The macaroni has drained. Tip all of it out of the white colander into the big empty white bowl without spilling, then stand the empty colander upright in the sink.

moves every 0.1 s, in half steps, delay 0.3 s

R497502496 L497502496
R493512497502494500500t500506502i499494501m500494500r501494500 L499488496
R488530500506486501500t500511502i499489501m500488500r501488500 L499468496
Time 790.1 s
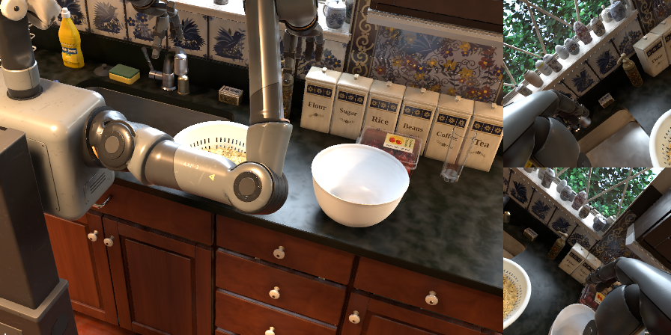C538 R530648527501600500535500594096t517487622i529606624m506607625r482607621e510664437 L452667584499600500466500406096t517513622i529394623m506393625r482393621e357633581

R482546501511478502500t500512501i499489501m500488500r501488500 L499444494
R478558502514474502500t500512500i499488500m500488500r501489500 L499424494
R474566502516470501500t500510500i499489500m500488500r501489500 L497426494
R472572504517466503500t500501500i500499500m500499500r501494500e488538486 L497442494
R473574506517466503500t500511500i500494500m500496500r500495500e486534488 L497466496
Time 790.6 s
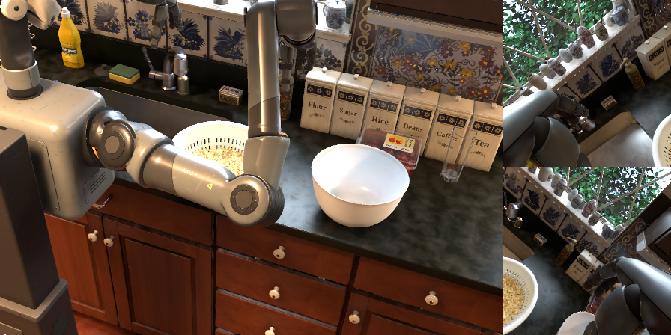C538 R527657528499600507520493598076t517500624i528593625m506594625r483593621e507673433 L452656584499600500466499406096t517513622i529394623m506393625r482393621e358628578

R473574506516466501500t500503500i500497500m500497500e487534492 L500488498
R472574504516466501500t500503500
R472574504515466504500t500506500i500496500m500497500
R472576504515466504500t501517498i499491499m500495499 L497502496
R474580504517466503500t500503500i500498500m500498500
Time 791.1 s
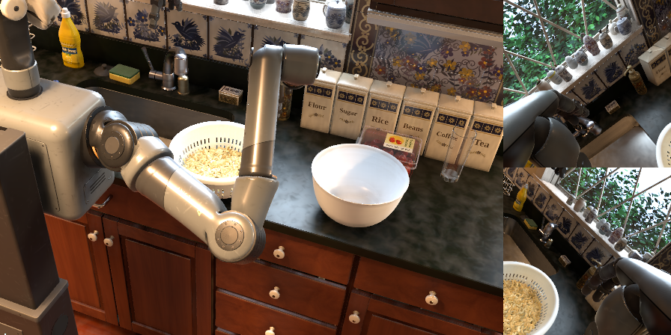C538 R519677531493597521489478597059t517509624i527584625m506586625r484585621e500689427 L452647584499600500466499406096t517513622i529394623m506393625r482393621e359625576

R475588506516466501500t500494500i500504500m500501500e493530509
R475596506514468502500e494528511
R476600504512472502500e494530515
R480600503511476502500e499526518
R486586500508482501500e505518519
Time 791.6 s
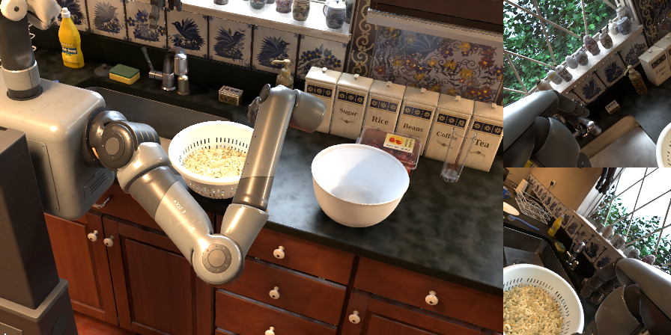C538 R512700534482593531460464584056t517511624i527583625m506584624r484585621e492702426 L452647584499600500466500406096t517513622i529394623m506393625r482393621e359625576

R490562500506488501500e511512520
R493538497504492499500
hold
R497502496500500500500
hold
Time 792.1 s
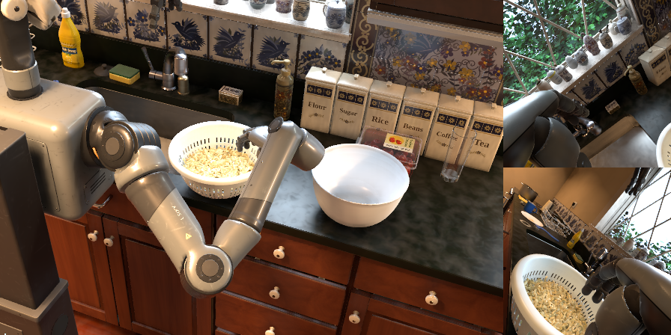C538 R508719535476591535448457574059t517509624i527584625m506585624r484585621e487709426 L452647584499600500466500406096t517513622i529394623m506393625r482393621e359625576

hold
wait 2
R497502494 L497502492
hold
hold
L499502496
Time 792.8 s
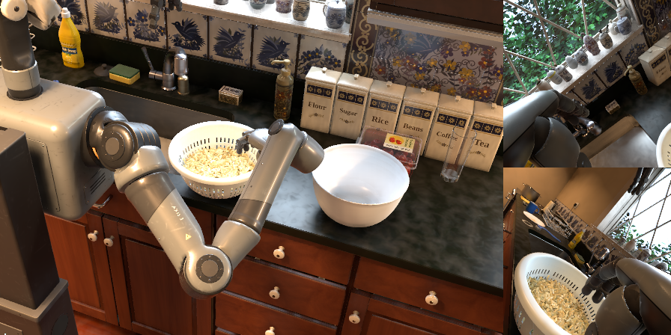C538 R508720535476591535448458574059t517509624i527584625m506585624r484585621e487709426 L452647584499600500466500406096t517513622i529394623m506393625r482393621e359625576

hold
R497504496t500503500i500497500m500497500r500497500
R497516496t500505500i500495500m500495500r500495500
R498532498m500495500
R496546499t500504500i500495500m500495500r500495500
R494552501t500504500i500495500m500495500r500495500
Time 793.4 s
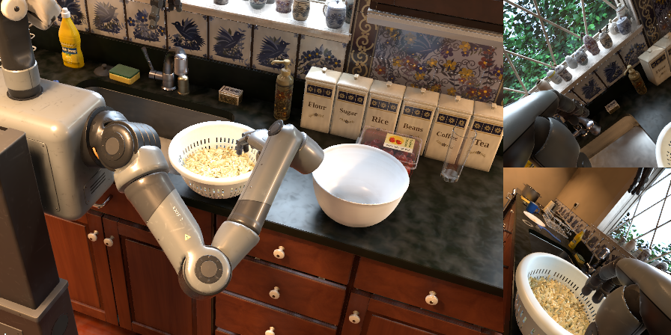C538 R508721535476591535448458574054t517511624i527582625m506582624r484583621e487709426 L452648584499600500466500406096t517513622i529394623m506393625r482393621e359625576

R494552503t500504500i500495500m500495500r500495500
R494550503t500504500i500495500m500495500r500495500
R492548503t500504500i500495500m500495500r500495500
R491546506t500504500i500495500m500495500r500495500e518504521
R492540503t500504500i500495500m500495500r500495500e520504521
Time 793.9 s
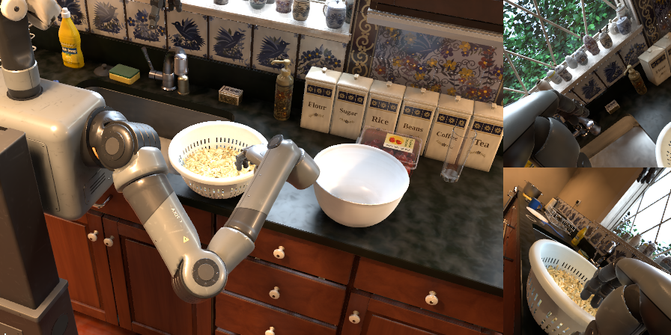C538 R507734536476590535448457574041t517517624i526575625m506575624r485575621e484712426 L452648584499600500466500406096t517513622i529394623m506393625r482393621e359625576

R494532503t500505500i500495500m500495500r500495500
R494524501t500505500i500495500m500495500r500494500
R496520501t500505500i500495500m500495500r500500499
R496518501t500505500i500495500m500495500r500501500
R498516498t499505500i500497500m500500499
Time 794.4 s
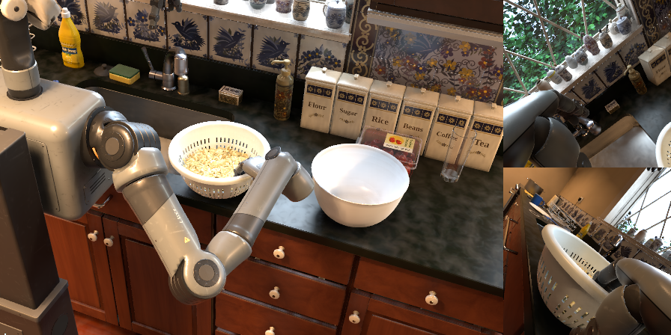C538 R506744538476590535448457574027t517524624i525567625m506567625r485569621e483714427 L452648584499600500466500406096t517513622i529394623m506393625r482393621e359625576

R500512498t499505500i500500499m500501500r500501500
R499506496t500505500i500501500
Rt500506500
Rt500505500
Rt500505500
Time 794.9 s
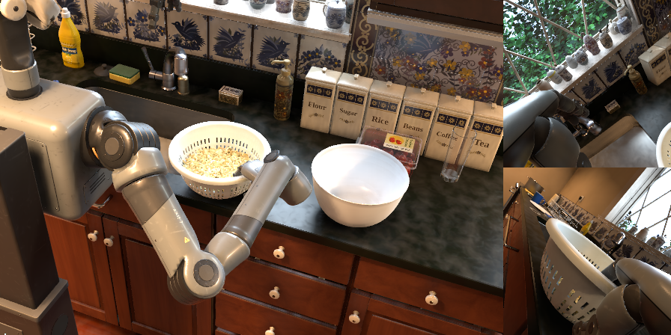C538 R505747539476591535448458574018t517531624i525565625m506566625r485570621e483714428 L452648584499600500466500406096t517513622i529394623m506393625r482393621e359625576

Rt500505500
Rt500505500
Rt500505500
Rt500505500
Rt500505500
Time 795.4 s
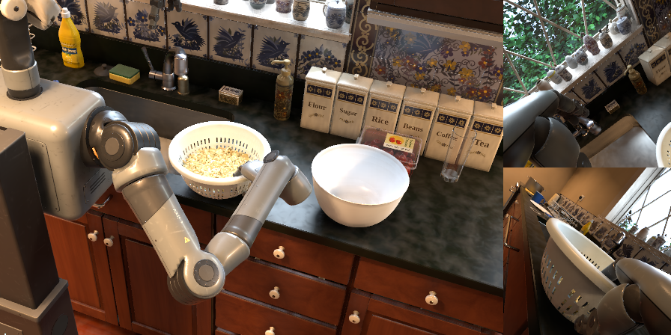C538 R505747538476591535448458574011t517538624i525566625m506566625r485570621e483714428 L452648584499600500466500406096t517513622i529394623m506393625r482393621e359625576

Rt500503499i500497499m500499499
Rt501510496i499492498m500495499r500499500
Rt503520491i499485496m500492498r500497499
Rt504529484i498480493m500489496r500496499
Rr500496499
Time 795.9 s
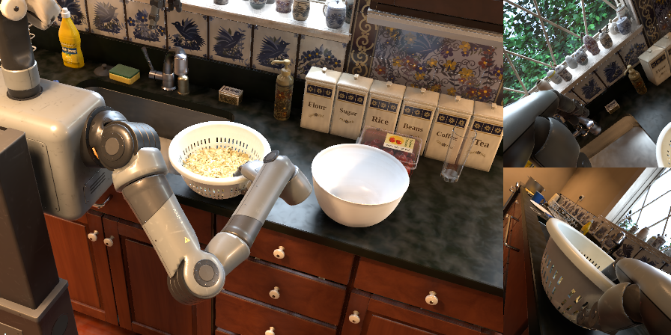C538 R505747538476591535448458574002t517546623i525564625m506565624r485570621e483714428 L452648584499600500466500406096t517513622i529394623m506393625r482393621e359625576

hold
hold
Rr500497500
hold
hold
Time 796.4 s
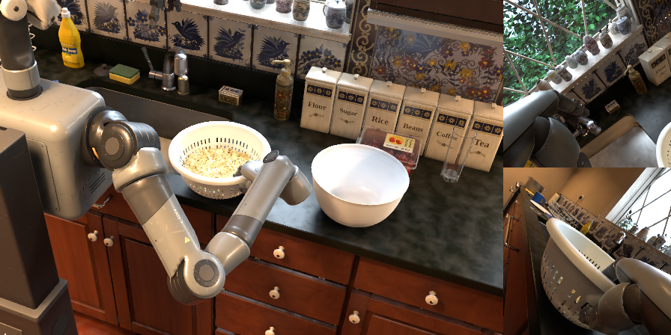C538 R505747538476591534448458574000t516548622i525562624m506563624r486567620e483714428 L452648584499600500466500406096t517513622i529394623m506393625r482393621e359625576

Rr500496499
R499498496
R499486496502500500500
R495470497504500497500
R493452497508500497500
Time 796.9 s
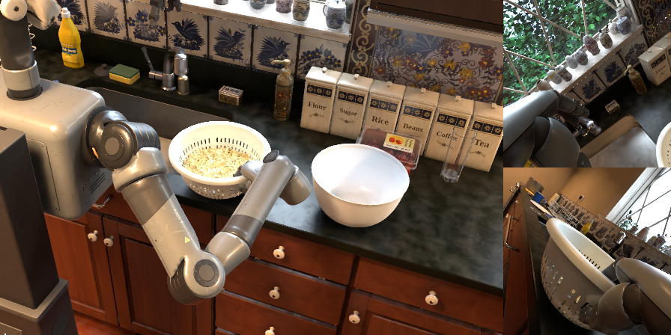C538 R505747538476591534448458574000t516548622i525562624m506563624r486567621e483714428 L452648584499600500466500406096t517513622i529394623m506393625r482393621e359625576

R489442498510498496500
R489440498510498498500
R489436498512500500500t507534482
R491442497512500500500
R493458497511500502500
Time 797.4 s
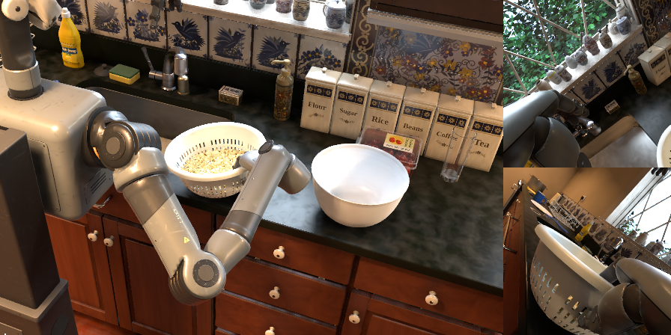C538 R504736539480591536445459573000t514541624i524556622m506559623r486566620e483712426 L453648584499600500466499406096t517513622i529394623m506393625r482393621e359625576

R495478495
R497490494
hold
hold
hold
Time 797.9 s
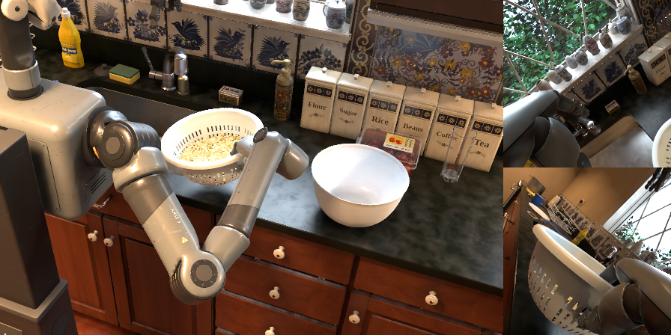C538 R503727539482591538444458572000t514541624i524556622m506559623r486566620e483712425 L453648584499600500466499406096t517513622i529394623m506393625r482393621e359625576

hold
R504476489507502503500
R513454482506504501500
R522436474508504499500e524488512
R528424471508506499500e528484512
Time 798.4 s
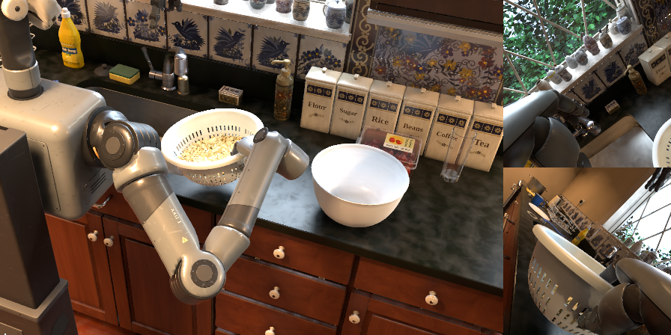C538 R504726539483591538445459572000t514541624i524556622m506559623r486566620e483711425 L453648584499600500466499406096t517513622i529394623m506393625r482393621e359625576

R533420468506508497500
R537422466506508497500
R546430460506510497500
R554438457503512495500
R561452452501514496500
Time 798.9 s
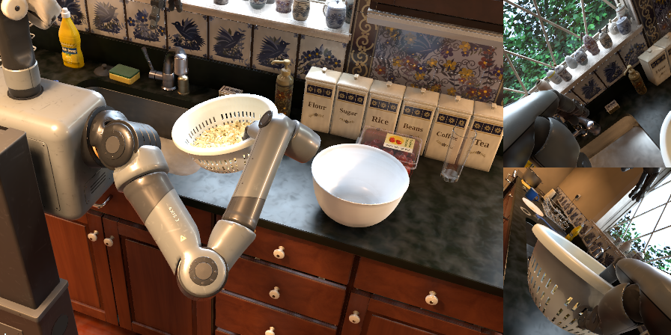C538 R513708532491592539446463576000t514541624i524556622m506559623r486566620e486707424 L453648584499600500466499406096t517513622i529394623m506393625r482393621e359625576

R567462451501516496500e528476508
R571468448501516494500e525476506
R571470448501516492500e526476508
R571472448501516494500e528476510
R569472450501516494500e528474510
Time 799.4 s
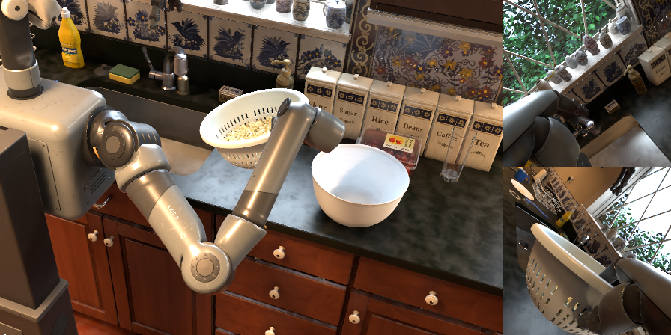C538 R532696520503593536455470584000t514541624i524555622m506559623r486567620e489702424 L453648584499600500466499406096t517513622i529394623m506393625r482393621e359625576

R569472450501516492500e528474512
R569474452501516492500e531472515
R570476454499516492500e531470515
R570476456499516492500e531468517
R568478457499516492500e531466517
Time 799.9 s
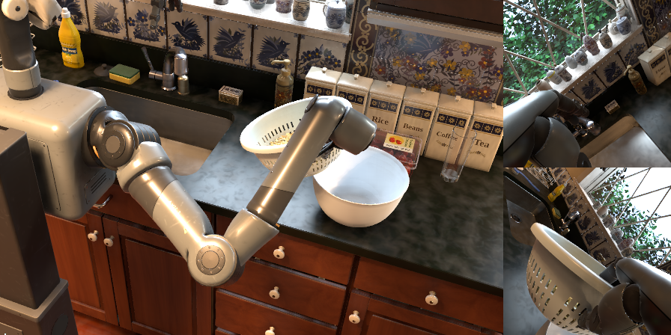C538 R553691507517594529466478591000t514541624i524555622m506559623r486567620e493696423 L453648584499600500466500406096t517513622i529394623m506393625r482393621e359625576

R566480459496516490500e531464519
R567482461496516490500e532462521
R567482463496516490500
R569484463496516490500
R569484465496516490500
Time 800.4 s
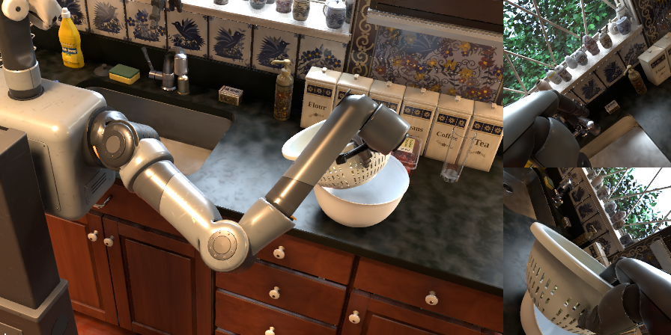C538 R574687496528594518478488597000t514542624i524555622m506559623r486567620e499688426 L453648584499600500466500406096t517513622i529394623m506393625r482393621e359625576

R568484467496516490500
R566484467494514489500
R555480475492512487500
R538478486489510484500e520458525
R514476502485508482500e513466516
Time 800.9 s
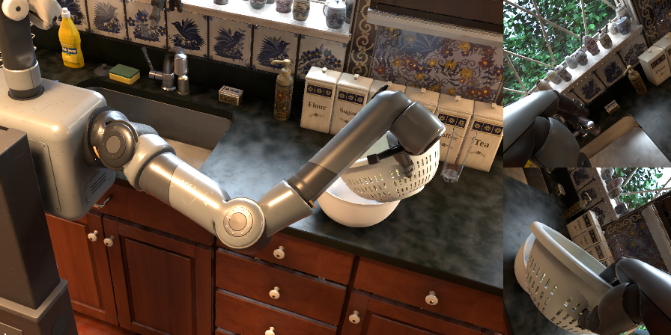C538 R595684486537593504492499600000t514542624i524555622m506560623r486567620e505678431 L453648584499600500466500406096t517513622i529394623m506393625r482393621e359625576

R494476513483504482500e508476511
R483478519483500484500e505478507
R481480519488500486500
R485486510t508533483m500493497
hold
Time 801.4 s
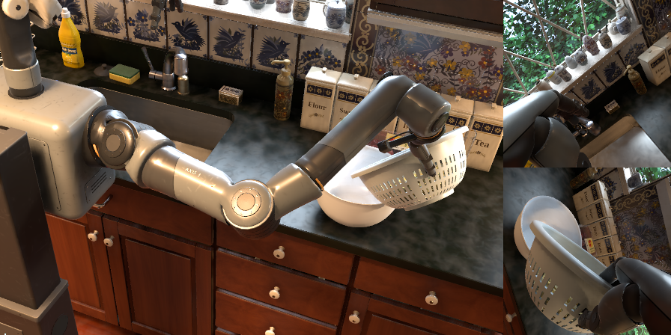C538 R601680486548586485499518598000t514543623i524556622m506561623r486568621e507672432 L453648584499600500466499406096t517513622i529394623m506393625r482393621e359625576

R493494495508498497500
hold
hold
R492490499506500499500 L491500497
hold
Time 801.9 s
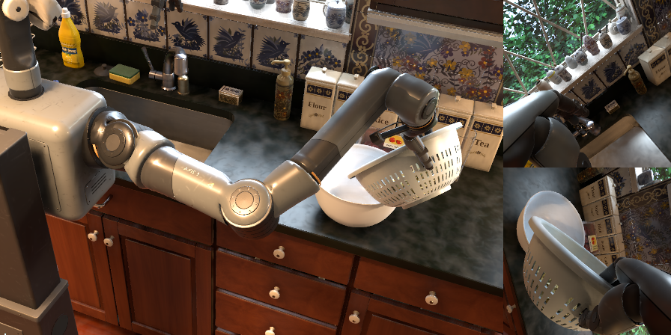C538 R600680487552584483499521598000t514543623i524556622m506561624r485570621e506672432 L453648584499600500466500406096t517513622i529394623m506393625r482393621e359625576

R492492499
hold
hold
hold
Rt508532484m500491496r501493498
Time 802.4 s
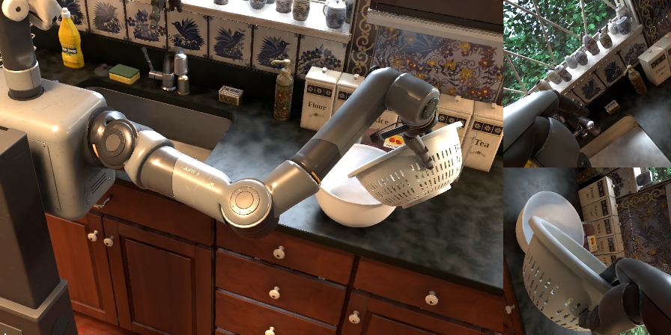C538 R600679488551584483499520598000t514543623i524556622m506561624r485570621e506672432 L453648584499600500466499406096t517513622i529394623m506393625r482393621e359625576

hold
hold
hold
hold
hold
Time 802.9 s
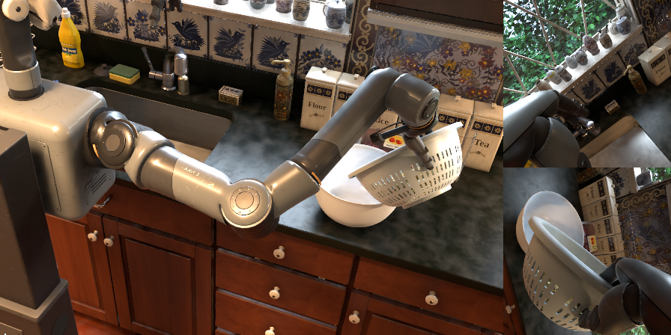C538 R600679488551584483499520598000t514543623i524556622m506561624r485569621e506672432 L453648584499600500466499406096t517513622i529394623m506393625r482393621e359625576

hold
hold
hold
hold
R489488506499500494500
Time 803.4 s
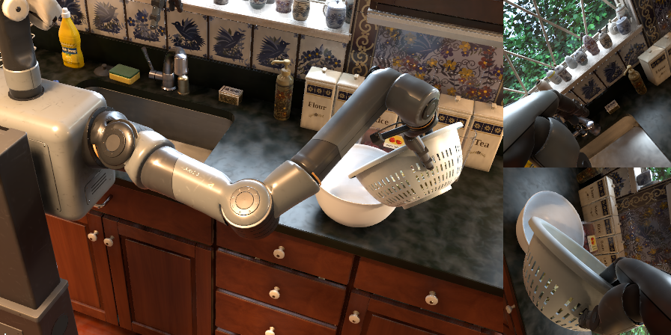C538 R600679488551584483499520598000t514543623i524556622m506561624r485569621e506672432 L453648584499600500466499406096t517513622i529394623m506393625r482393621e359625576

R486482516492500489500
R485476523488500488500
R486476525488500488500
R484476525486500486500
R481480523484500486500t509531484
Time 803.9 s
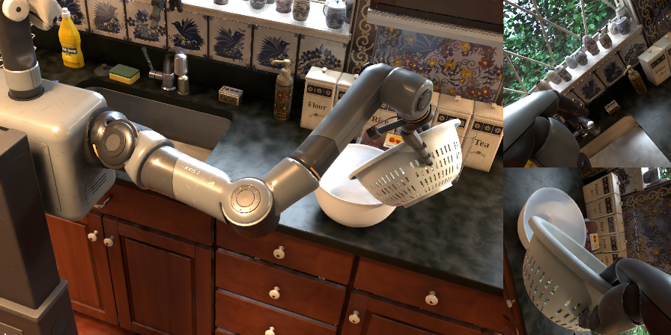C538 R600677491556580476501528596000t514543623i524556622m506561624r485569621e507670433 L453648584499600500466500406096t517513622i529394623m506393625r482393621e359625576

R481482523484500486500
R483484521486500486500
R483486519488500486500
R482488517488500488500
R482490515488500490500
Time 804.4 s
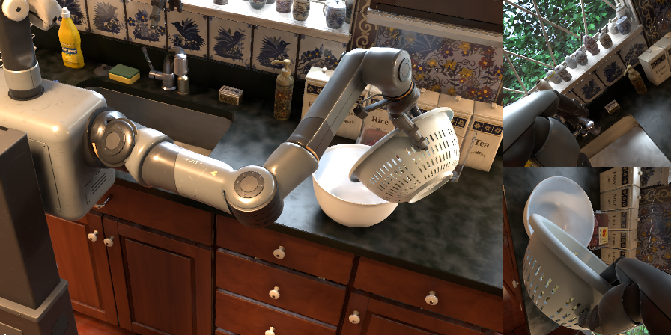C538 R597673497564567463504545589000t514543623i524556623m506561624r485570621e508666435 L453648584499600500466500406096t517513622i529394623m506393625r482393621e359625576

R482490515488500490500
R482492515488500488500
R484492515488500488500e516478534
R484492515488500490500e516476536
R484490515490500489500t508530485m500489494r501491497e514470534
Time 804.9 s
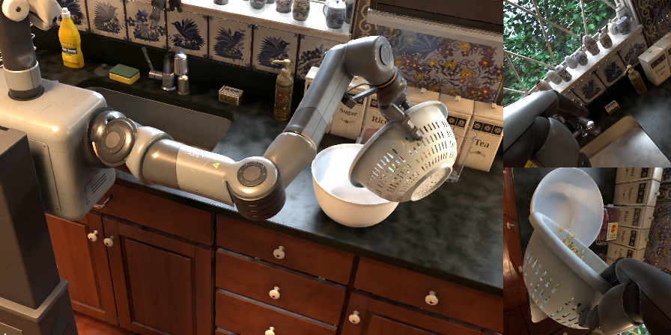C538 R595672502569555454509557582000t514544623i524556623m506562624r485570621e509663437 L453648584499600500466500406096t517513622i529394623m506393625r482393621e359625576

R482494515490500489500
R480492515488498488500
R482494515488500488500
R482494515488500490500
R482492515488500490500e513470541
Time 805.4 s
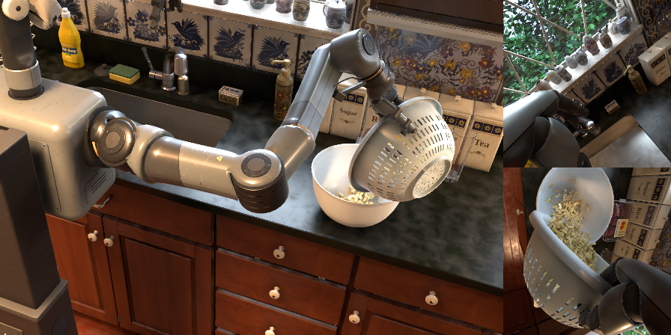C538 R593671507574542447514566574000t514544623i524556623m506562623r485570621e510661440 L453648584499600500466499406096t517513622i529394623m506393625r482393621e359625576

R482492515488500490500e513472542
R482490515488500490500e511466543
R480490515488500490500
R480492515488500490500
R480492515488500488500
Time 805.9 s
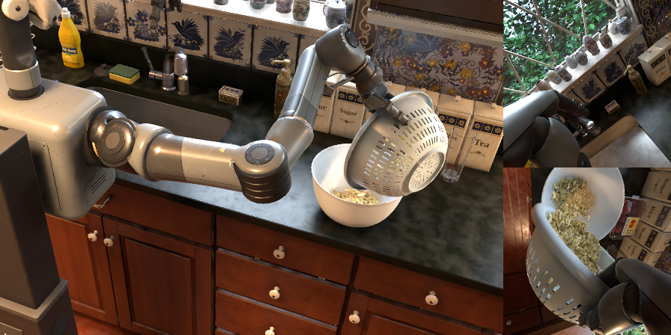C538 R590669512576529442520574564000t514544623i524556622m506562623r485570621e512658444 L453648584499600500466499406096t517513622i529394623m506393625r482393621e359625576

R482492515486500490500
R482492515486500490500
R480492515486500490500
R479494518488498490500
R479494518488498488500
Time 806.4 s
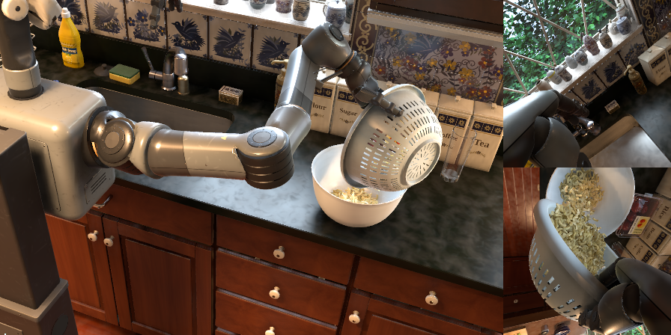C538 R586667517578514439527580553000t514544623i524556622m506562623r485569621e513653448 L453648584499600500466500406096t517513622i529394623m506393625r482393621e359625576

R481494517486500488500
R479494520486500490500
R477496520488500490500
R477498520486500490500
R477496520486500490500
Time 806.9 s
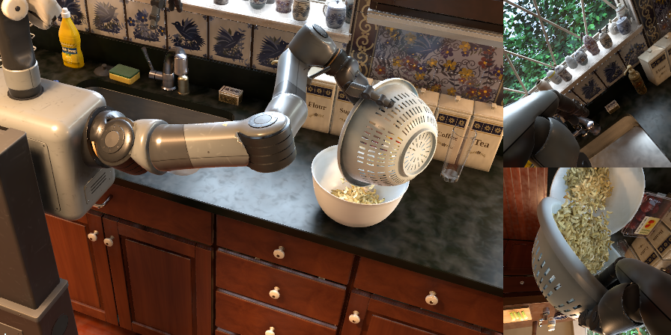C538 R582666523579500439533584542000t514544623i524556622m506562623r486568620e513649455 L453648584499600500466500406096t517513622i529394623m506393625r482393621e359625576

R477498520486500490500t508529485r501495498
R477500522486500490500e489452573
R477502522486500490500e484448578
R477500520486500488500e482454576
R479504518486500490500e482462576
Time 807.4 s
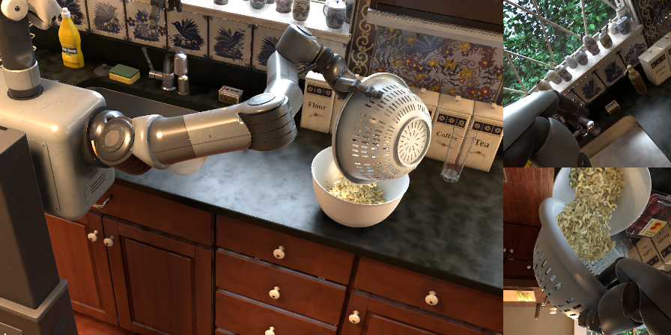C538 R577666530579485440540586531000t515544623i524556623m506561623r486567620e513643463 L452648584499600500466500406096t517513622i529394623m506393625r482393621e359625576

R481506517489500492500e480462576
R484504515489500494500e480466574
R486504512491500493500t507529486r501497500e479470570
R485504510491500493500e479476568
R485504508491500495500
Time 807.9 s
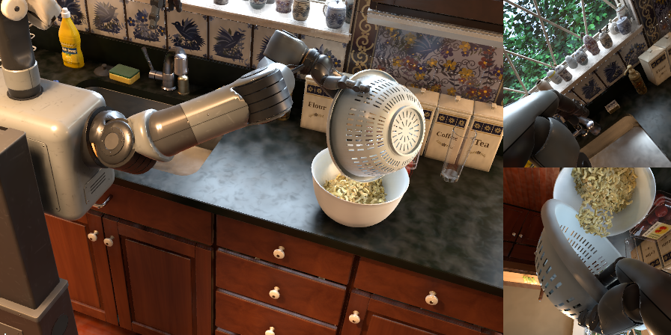C538 R572667537577472442547586521000t515544623i524557623m506561623r486566619e510636474 L452648584499600500466500406096t517513622i529394623m506393625r482393621e359625576

R490502502t506529486i499487495r501496499
R495498497498500498500
hold
hold
hold
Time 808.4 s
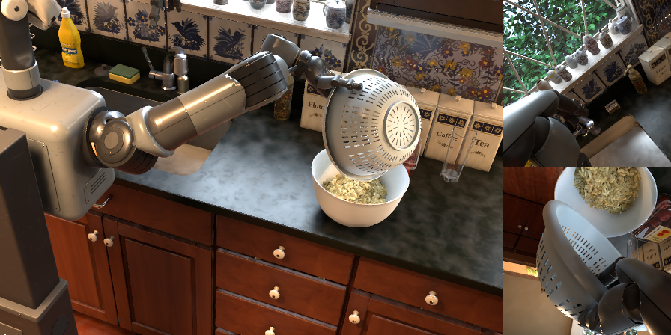C538 R570668541576467444549586516000t515544623i524557623m506561623r486565620e508633479 L452648584499600500466500406096t517513622i529394623m506393625r482393621e359625576

hold
hold
hold
R498496490
R498494488
hold
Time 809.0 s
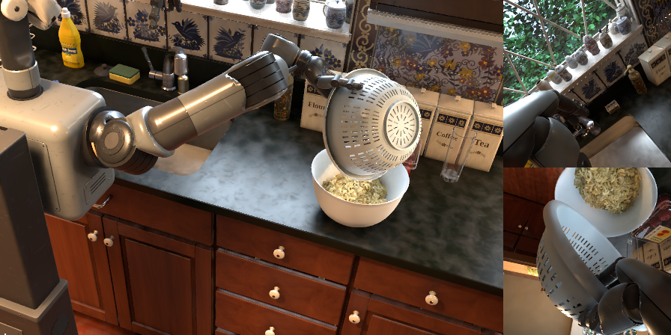C538 R570668541576467444549586516000t515544623i524557623m506561623r486565620e508633479 L452648584499600500466500406096t517513622i529394623m506393625r482393621e359625576

hold
hold
R509494480507500503500
R520492462513498508500
R534488444522496513500
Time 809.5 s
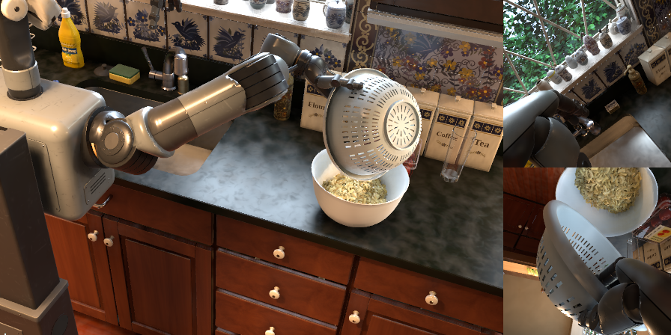C538 R570667540576467444549586516000t515544623i524557623m506561623r486565620e508633478 L452648584499600500466500406096t517513622i529394623m506393625r482393621e359625576

R542486432527496516500
R545488428529494518500
R543490430529494518500
R537492437527494518500
R530494449527494518500
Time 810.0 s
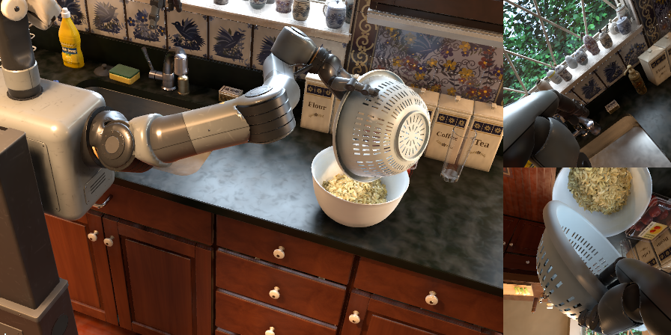C538 R579666528581490443536586536000t515544623i524557623m506560623r486565620e513647458 L452648584499600500466500406096t517513622i529394623m506393625r482393621e359625576

R518494463528492520500
R505498479526488520500e500500498
R489500496526488520500
R476504512526486520500
R464506528524484522500t505528486i499486494m500491496
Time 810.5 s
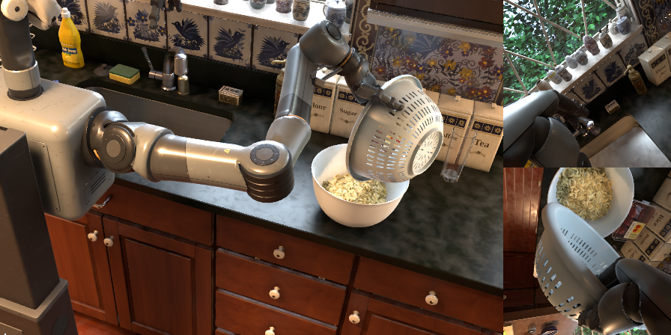C538 R587665517584521450516578560000t515544623i524557623m506560622r486565620e514664446 L452648584499600500466499406096t517513622i529394623m506393625r482393621e359625576

R455512538522484523500
R450512542524484522500
R446512545524484522500
R446512545524482522500
R446514545524482524500
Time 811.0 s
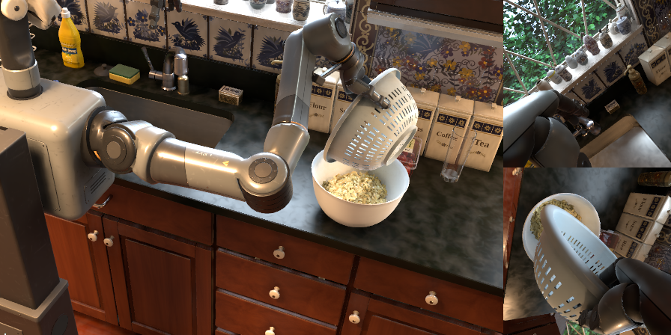C538 R578668526582548470491564577000t514544623i524556623m506560623r486566620e514668446 L452648584499600500466500406096t517513622i529394623m506393625r482393621e359625576

R446514545524482524500
R444516543524482524500e504484512
R440520542522482525500e506490511
R436524541523482527500e506496515
R430528542521482527500
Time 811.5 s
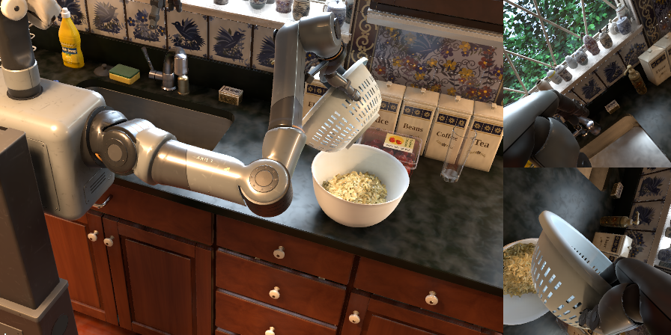C538 R564672540572569495466541585000t514544623i524557623m506560623r486566620e514672446 L452648584499600500466500406096t517513622i529394623m506393625r482393621e359625576

R425534538519482527500
R421534535517482528500
R416540532513482530500
R411544528511484529500
R409546527508484527500e504506512
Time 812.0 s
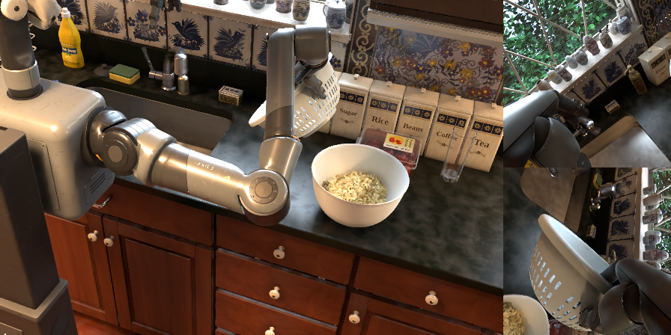C538 R544680552552584518445516582000t514544623i524557623m506560623r486566620e514679447 L452648584499600500466500406096t517513622i529394623m506393625r482393621e359625576

R408548523506484527500e506500515
R410550521506486527500e506502515
R410550519504486528500
R410548519504484526500
R410550519506484525500
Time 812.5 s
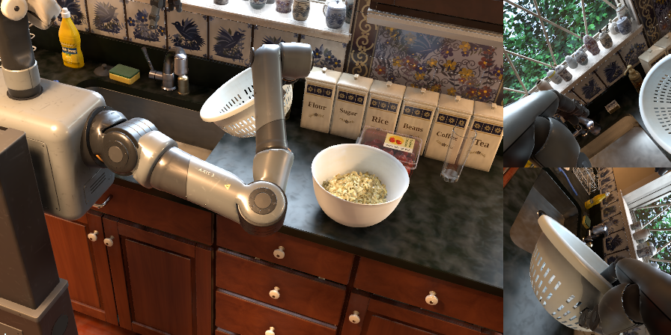C538 R519693560526592529433495574000t514544623i524557623m506560623r486567620e512686446 L452648584499600500466500406096t517513622i529394623m506393625r482393621e359625576

R410550519506486527500
R410550519504486528500
R410550521504486526500
R411548525506486523500t507528487
R411546526506486523500e509524555
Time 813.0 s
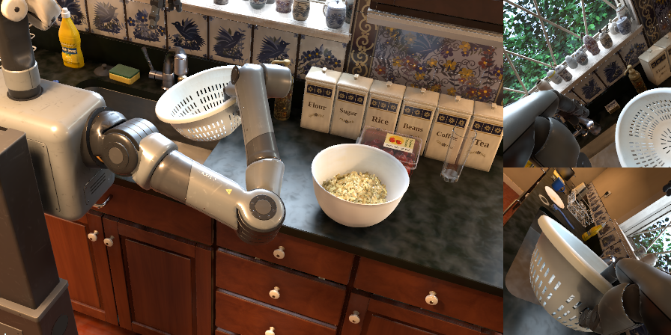C538 R494707567499594533427477564000t514544623i524557623m506560623r486566620e512692448 L452648584499600500466500406096t517513622i529394623m506393625r482393621e359625576

R409542529504488522500
R410540535503488518500
R411536539504490514500
R412532543504490512500
R410528547502490512500
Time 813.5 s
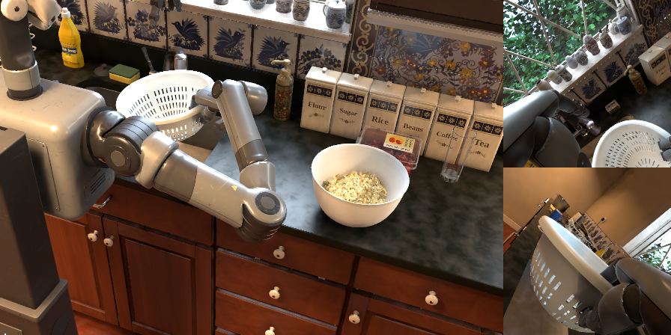C538 R469718576476591533426461554000t514543623i524557623m506560623r486566620e513698458 L452648584499600500466500406096t517513622i529394623m506393625r482393621e359625576

R409526551502492510500
R411522553503494506500
R409520553503494504500
R410520555503492504500
R412520555501492504500
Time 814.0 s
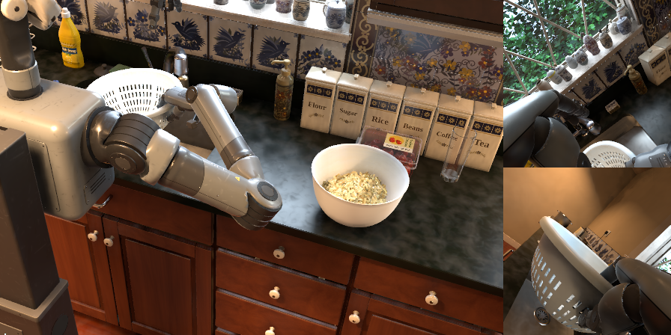C538 R445726590466589531425454548000t514543623i524557623m506560623r486566620e510708479 L452648584499600500466500406096t517513622i529394623m506393625r482393621e359625576

R413518552501494504500i499485493
R419518548503494504500
R433514537503496504500
R452510526
R474504512502500502500
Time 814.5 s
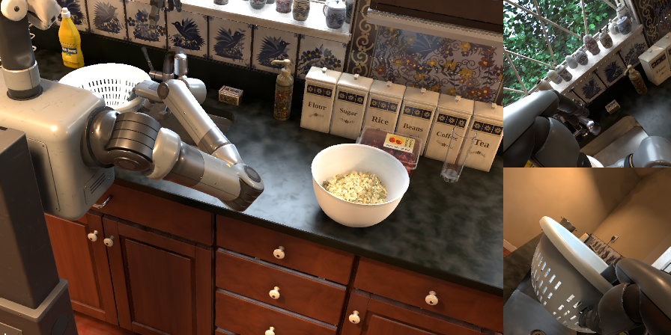C538 R421731605461588528423452542000t514543624i524557623m506560623r486565620e500715502 L452648584499600500466500406096t517513622i529394623m506393625r482393621e359625576

hold
R499500496
hold
hold
R499500496501500504500
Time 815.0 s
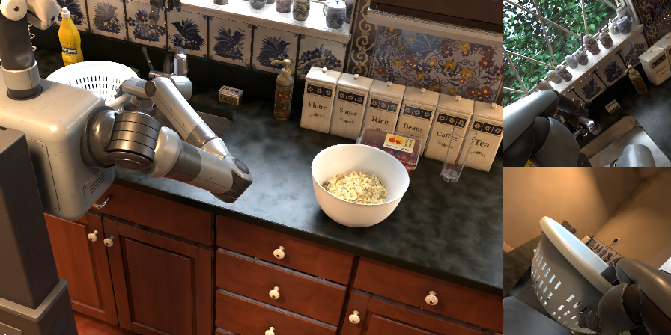C538 R415732609460587528423452541000t514543624i524557623m506560623r486565620e496717507 L452648584499600500466500406096t517513622i529394623m506393625r482393621e359625576

R501508504
R506524515502498502500
R511542531
R515558544500498502500
R516568550
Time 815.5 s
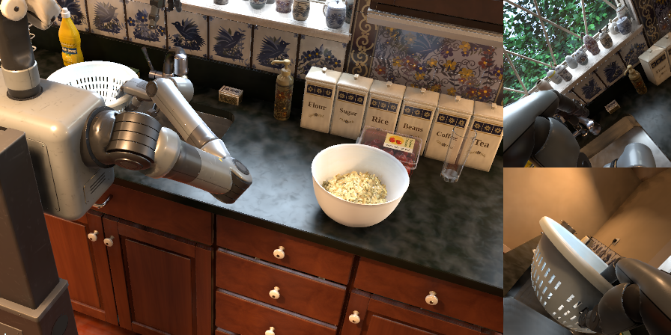C538 R416734611459587528423451541000t514543624i524557623m506560623r486565620e495717508 L452648584499600500466500406096t517513622i529394623m506393625r482393621e359625576

R516570550500498500500
R515570544500498500500
R514566536500498502500
R510566527
R507564517
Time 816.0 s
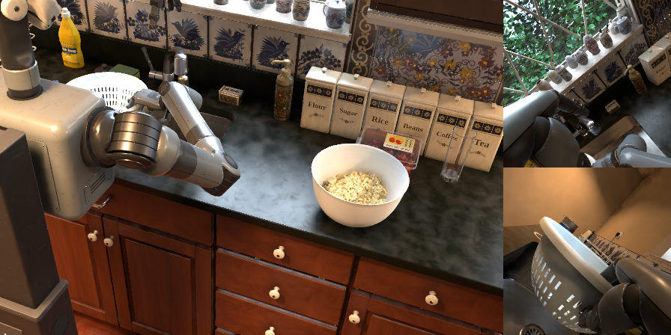C538 R420753625459587527422451539000t514543624i524557623m506560623r486565620e486718517 L452648584499600500466500406096t517513622i529394623m506393625r482393621e359625576

R505564507
R502562502
R500554498
R499544494
R501528492
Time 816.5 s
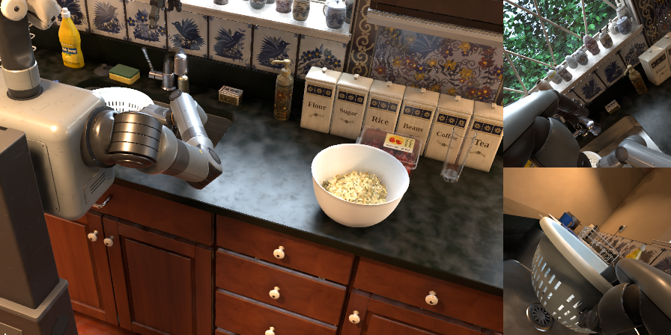C538 R422772631458587526422451539000t514543624i524557623m506560623r486565620e475720523 L452648584499600500466500406096t517513622i529394623m506393625r482393621e359625576

R500510490
hold
hold
R501494494500500502500
hold
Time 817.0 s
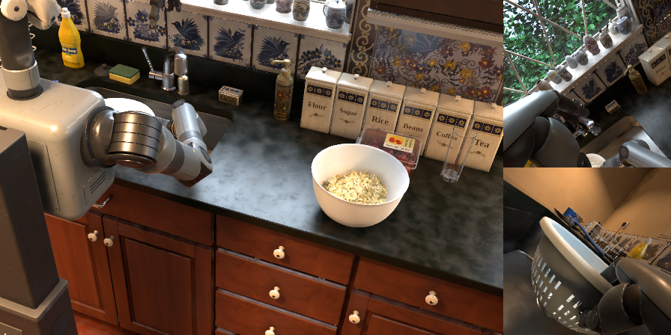C538 R422779631458587527422451539000t514543624i524557623m506560623r486565620e471721525 L452648584499600500466500406096t517513622i529394623m506393625r482393621e359625576

Ri499484492
hold
hold
hold
R503496495
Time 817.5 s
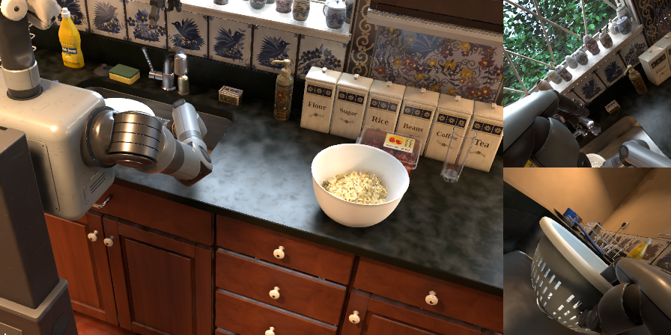C538 R422779632458587526422451539000t514543624i524556623m506560623r486565620e471720525 L452648584499600500466500406096t517513622i529394623m506393625r482393621e359625576

hold
hold
hold
hold
R503500491e485484531 L499508494
R503516491e484496529 L499522494e507530505
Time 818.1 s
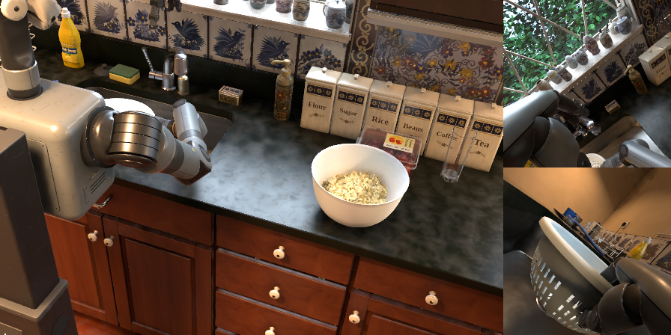C538 R423779632458587526422451539000t514543624i524556623m506560623r486565620e470720526 L452648584499600500466500406096t517513622i529394623m506393625r482393621e359625576

R501528494e480512529 L499534496e507544505
R499532494e480522528 L500538498e507550505
R501524494e482516525 L499530496e507542503
R503508491e482500525 L499516494
Re482484525
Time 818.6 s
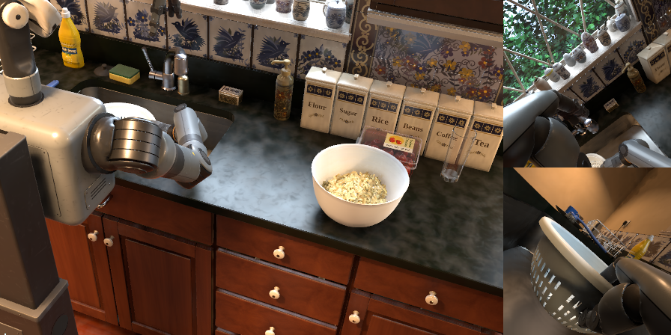C538 R423786632458587526422451539000t514543624i524556623m506560623r486565620e470725527 L452654584499600500466500406096t517513622i529394623m506393625r482393621e359631576

hold
hold
hold
hold
hold
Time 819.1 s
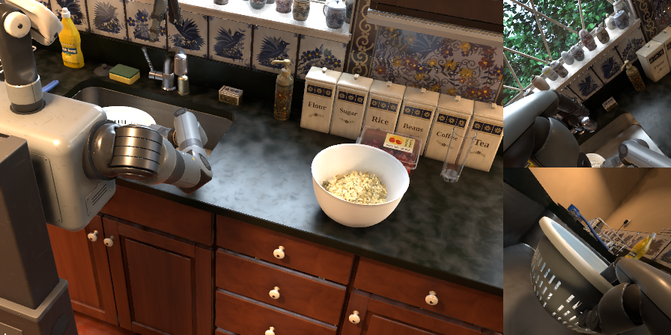C538 R423787632458587526422451539000t514543624i524556623m506560623r486565620e471727527 L452656584499600500466500406096t517513622i529394623m506393625r482393621e359633576

hold
R501496492 L497502494
R501498492e482490525 L497504496
R501500492e482490525 L499506496
R501500492e484490525 L499506496
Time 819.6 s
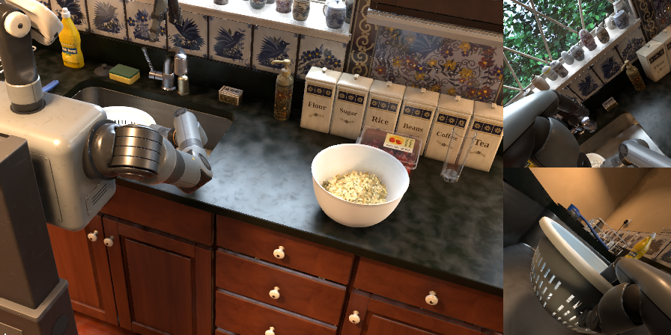C538 R423788632458587526422451539000t514543624i524556623m506560623r486565620e470727527 L452656584499600500466500406096t517513622i529394623m506393625r482393621e359633576

R501498492e482490527 L499506496
R501500492e480490528 L499508494
R501502492e480490528 L499508494
R501502494e480490528 L499510496
R501504494e480492526 L499510496
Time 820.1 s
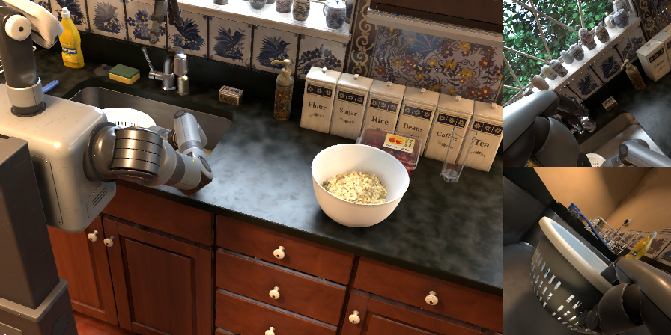C538 R423789632458587526422451539000t514543624i524556623m506560623r486565620e471729527 L452658584499600500466500406096t517513622i529394623m506393625r482393621e359635576

R501504492e482492525 L499510496
R500504490e484494525 L497510496
R501502492e482494525 L497510494
R501504492e480494526 L499510494
R501504492e482494525 L499510496e507520505
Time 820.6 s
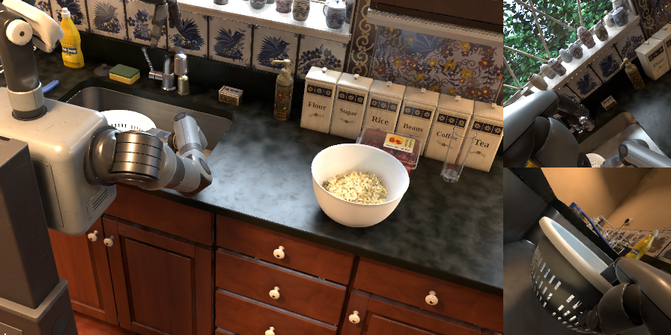C538 R423792632458587526422451539000t514543624i524556623m506560623r486565620e471732527 L452660584499600500466500406096t517513622i529394623m506393625r482393621e359638576

R501506492e482494525 L499512496e507522505
R501494492e481482523 L497500496e505508505
Rt507527487i499483492r500498500 L498496498
hold
hold
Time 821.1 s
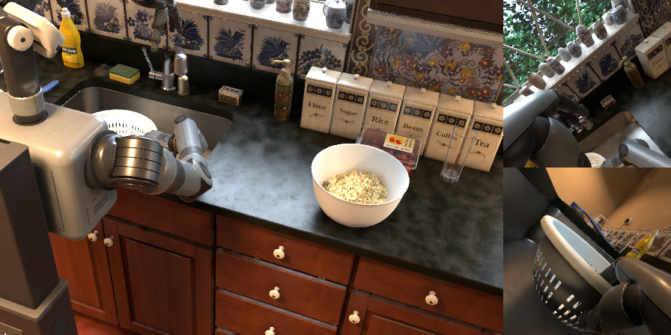C538 R423793632457587526422450539000t514543624i524557623m506560623r486565620e471734526 L452662584499600500466500406096t517513622i529394623m506393625r482393621e359639576

hold
R501496494t505522490i499486493m500494497
Rt502509497i500495498m500497499r500499500
Rt500499500i500501500m500501500r500501500
Rt500499500
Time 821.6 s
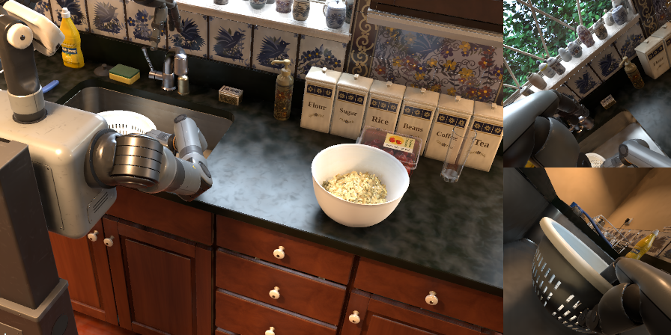C538 R423793632458587526422450539000t514543624i524557623m506560623r486565620e471733526 L452662584499600500466500406096t517513622i529394623m506393625r482393621e359639576

Rt500499500i500502500m500502500r500502500
Rt500498500i500502500m500502500r500503500
Rt501494499i501505500m500506500r500505500
Rt502483499i501514501m500512501r499511500
Rt502479500i502523501m500516501r499515501
Rt501478500i502524501m500517501r498518501
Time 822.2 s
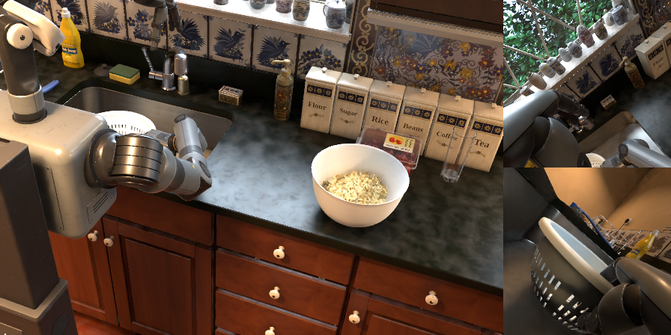C538 R423793632457587526422450539005t514540624i525560623m506563623r485568620e470733526 L452662584499600500466500406096t517513622i529394623m506393625r482393621e359639576

Ri501513501m500513501r499512500
Rt501492500i500502500m500506500r500505500
Rt501497500i500496500m500500501r500499500
Ri500495500m500497500r500496500
Rm500496500r500496500
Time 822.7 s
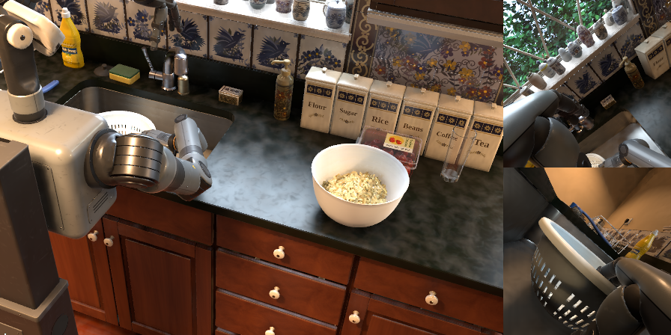C538 R423793632457587526423450539054t516515623i527586625m506584625r484589621e470733526 L452662584499600500466500406096t517513622i529394623m506393625r482393621e359639576

Rr500495500
Rr500496500
Rr500496500
hold
hold
hold
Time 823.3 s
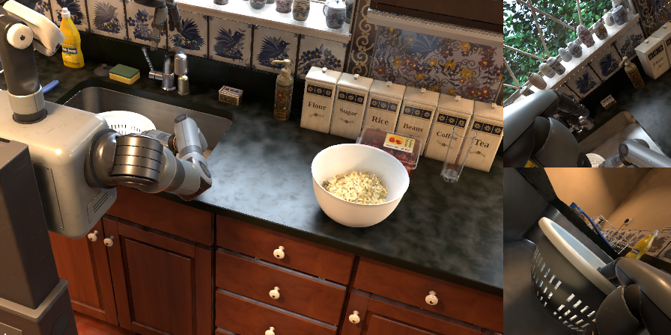C538 R423793632457587526423450539051t517513623i527581625m506581625r484581621e470733526 L452662584499600500466500406096t517513622i529394623m506393625r482393621e359639576

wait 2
R505480491
R509460491
R515444490
R514436488500500498500
R512430486
R509424482
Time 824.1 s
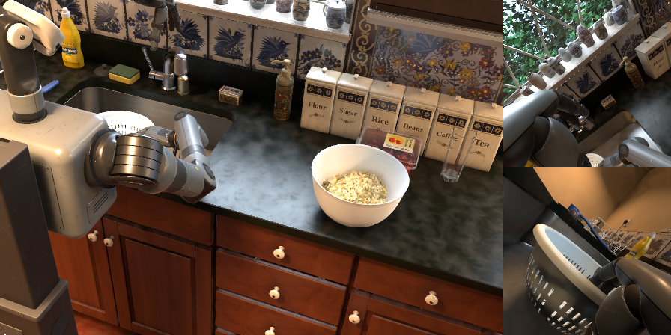C538 R424786631457587527423450539051t517513623i527581625m506581625r484581621e475734523 L452662584499600500466500406096t517513622i529394623m506393625r482393621e359639576

R504418475e534480497
R497412468e538476494
R494408462
R492408461500500500500
R490412461
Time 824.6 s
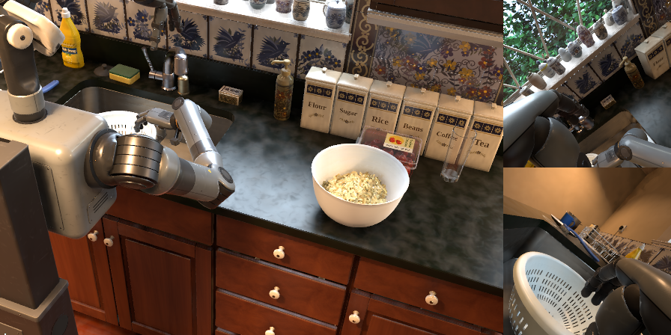C538 R425764625458587526422451539051t517513623i527581625m506581625r484581621e488730517 L452662584499600500466499406096t517513622i529394623m506393625r482393621e359639576

R490416465
R493432471500500500500
R494452477
R496474486
hold
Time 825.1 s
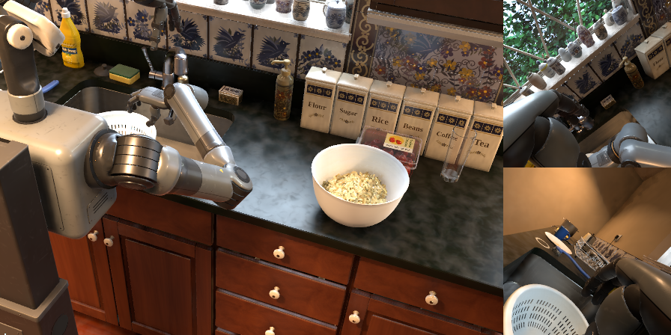C538 R423741616458587526422451539051t517513623i527581625m506581625r484581621e497725512 L452662584499600500466500406096t517513622i529394623m506393625r482393621e359639576

hold
hold
hold
hold
R499502496
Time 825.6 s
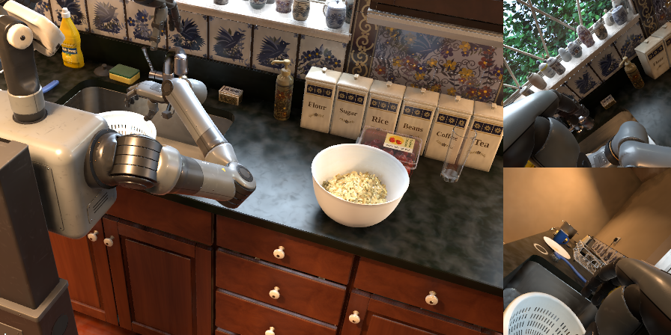C538 R423738615458587526422451539051t517513623i527581625m506581625r484581621e498725512 L452662584499600500466500406096t517513622i529394623m506393625r482393621e359639576

hold
R497502496
hold
hold
hold
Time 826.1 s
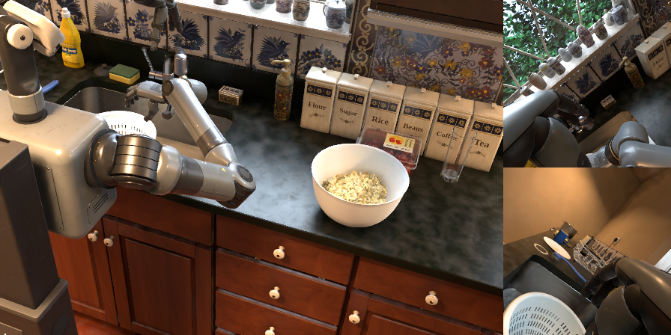C538 R423738615458587526422451539051t517513623i527581625m506581625r484581621e498725512 L452662584499600500466500406096t517513622i529394623m506393625r482393621e359639576

hold
hold
hold
hold
hold
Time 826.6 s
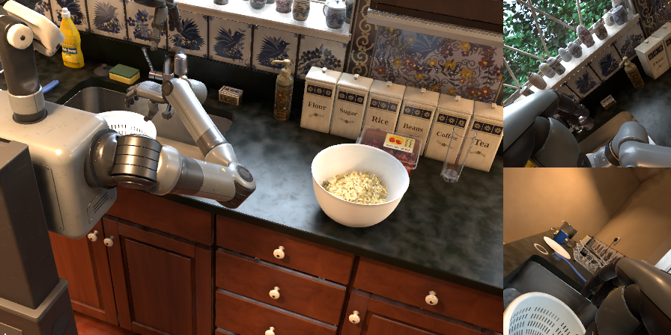C538 R423738615458587526422451539051t517513623i527581625m506581625r484581621e498725512 L452662584499600500466500406096t517513622i529394623m506393625r482393621e359639576

done
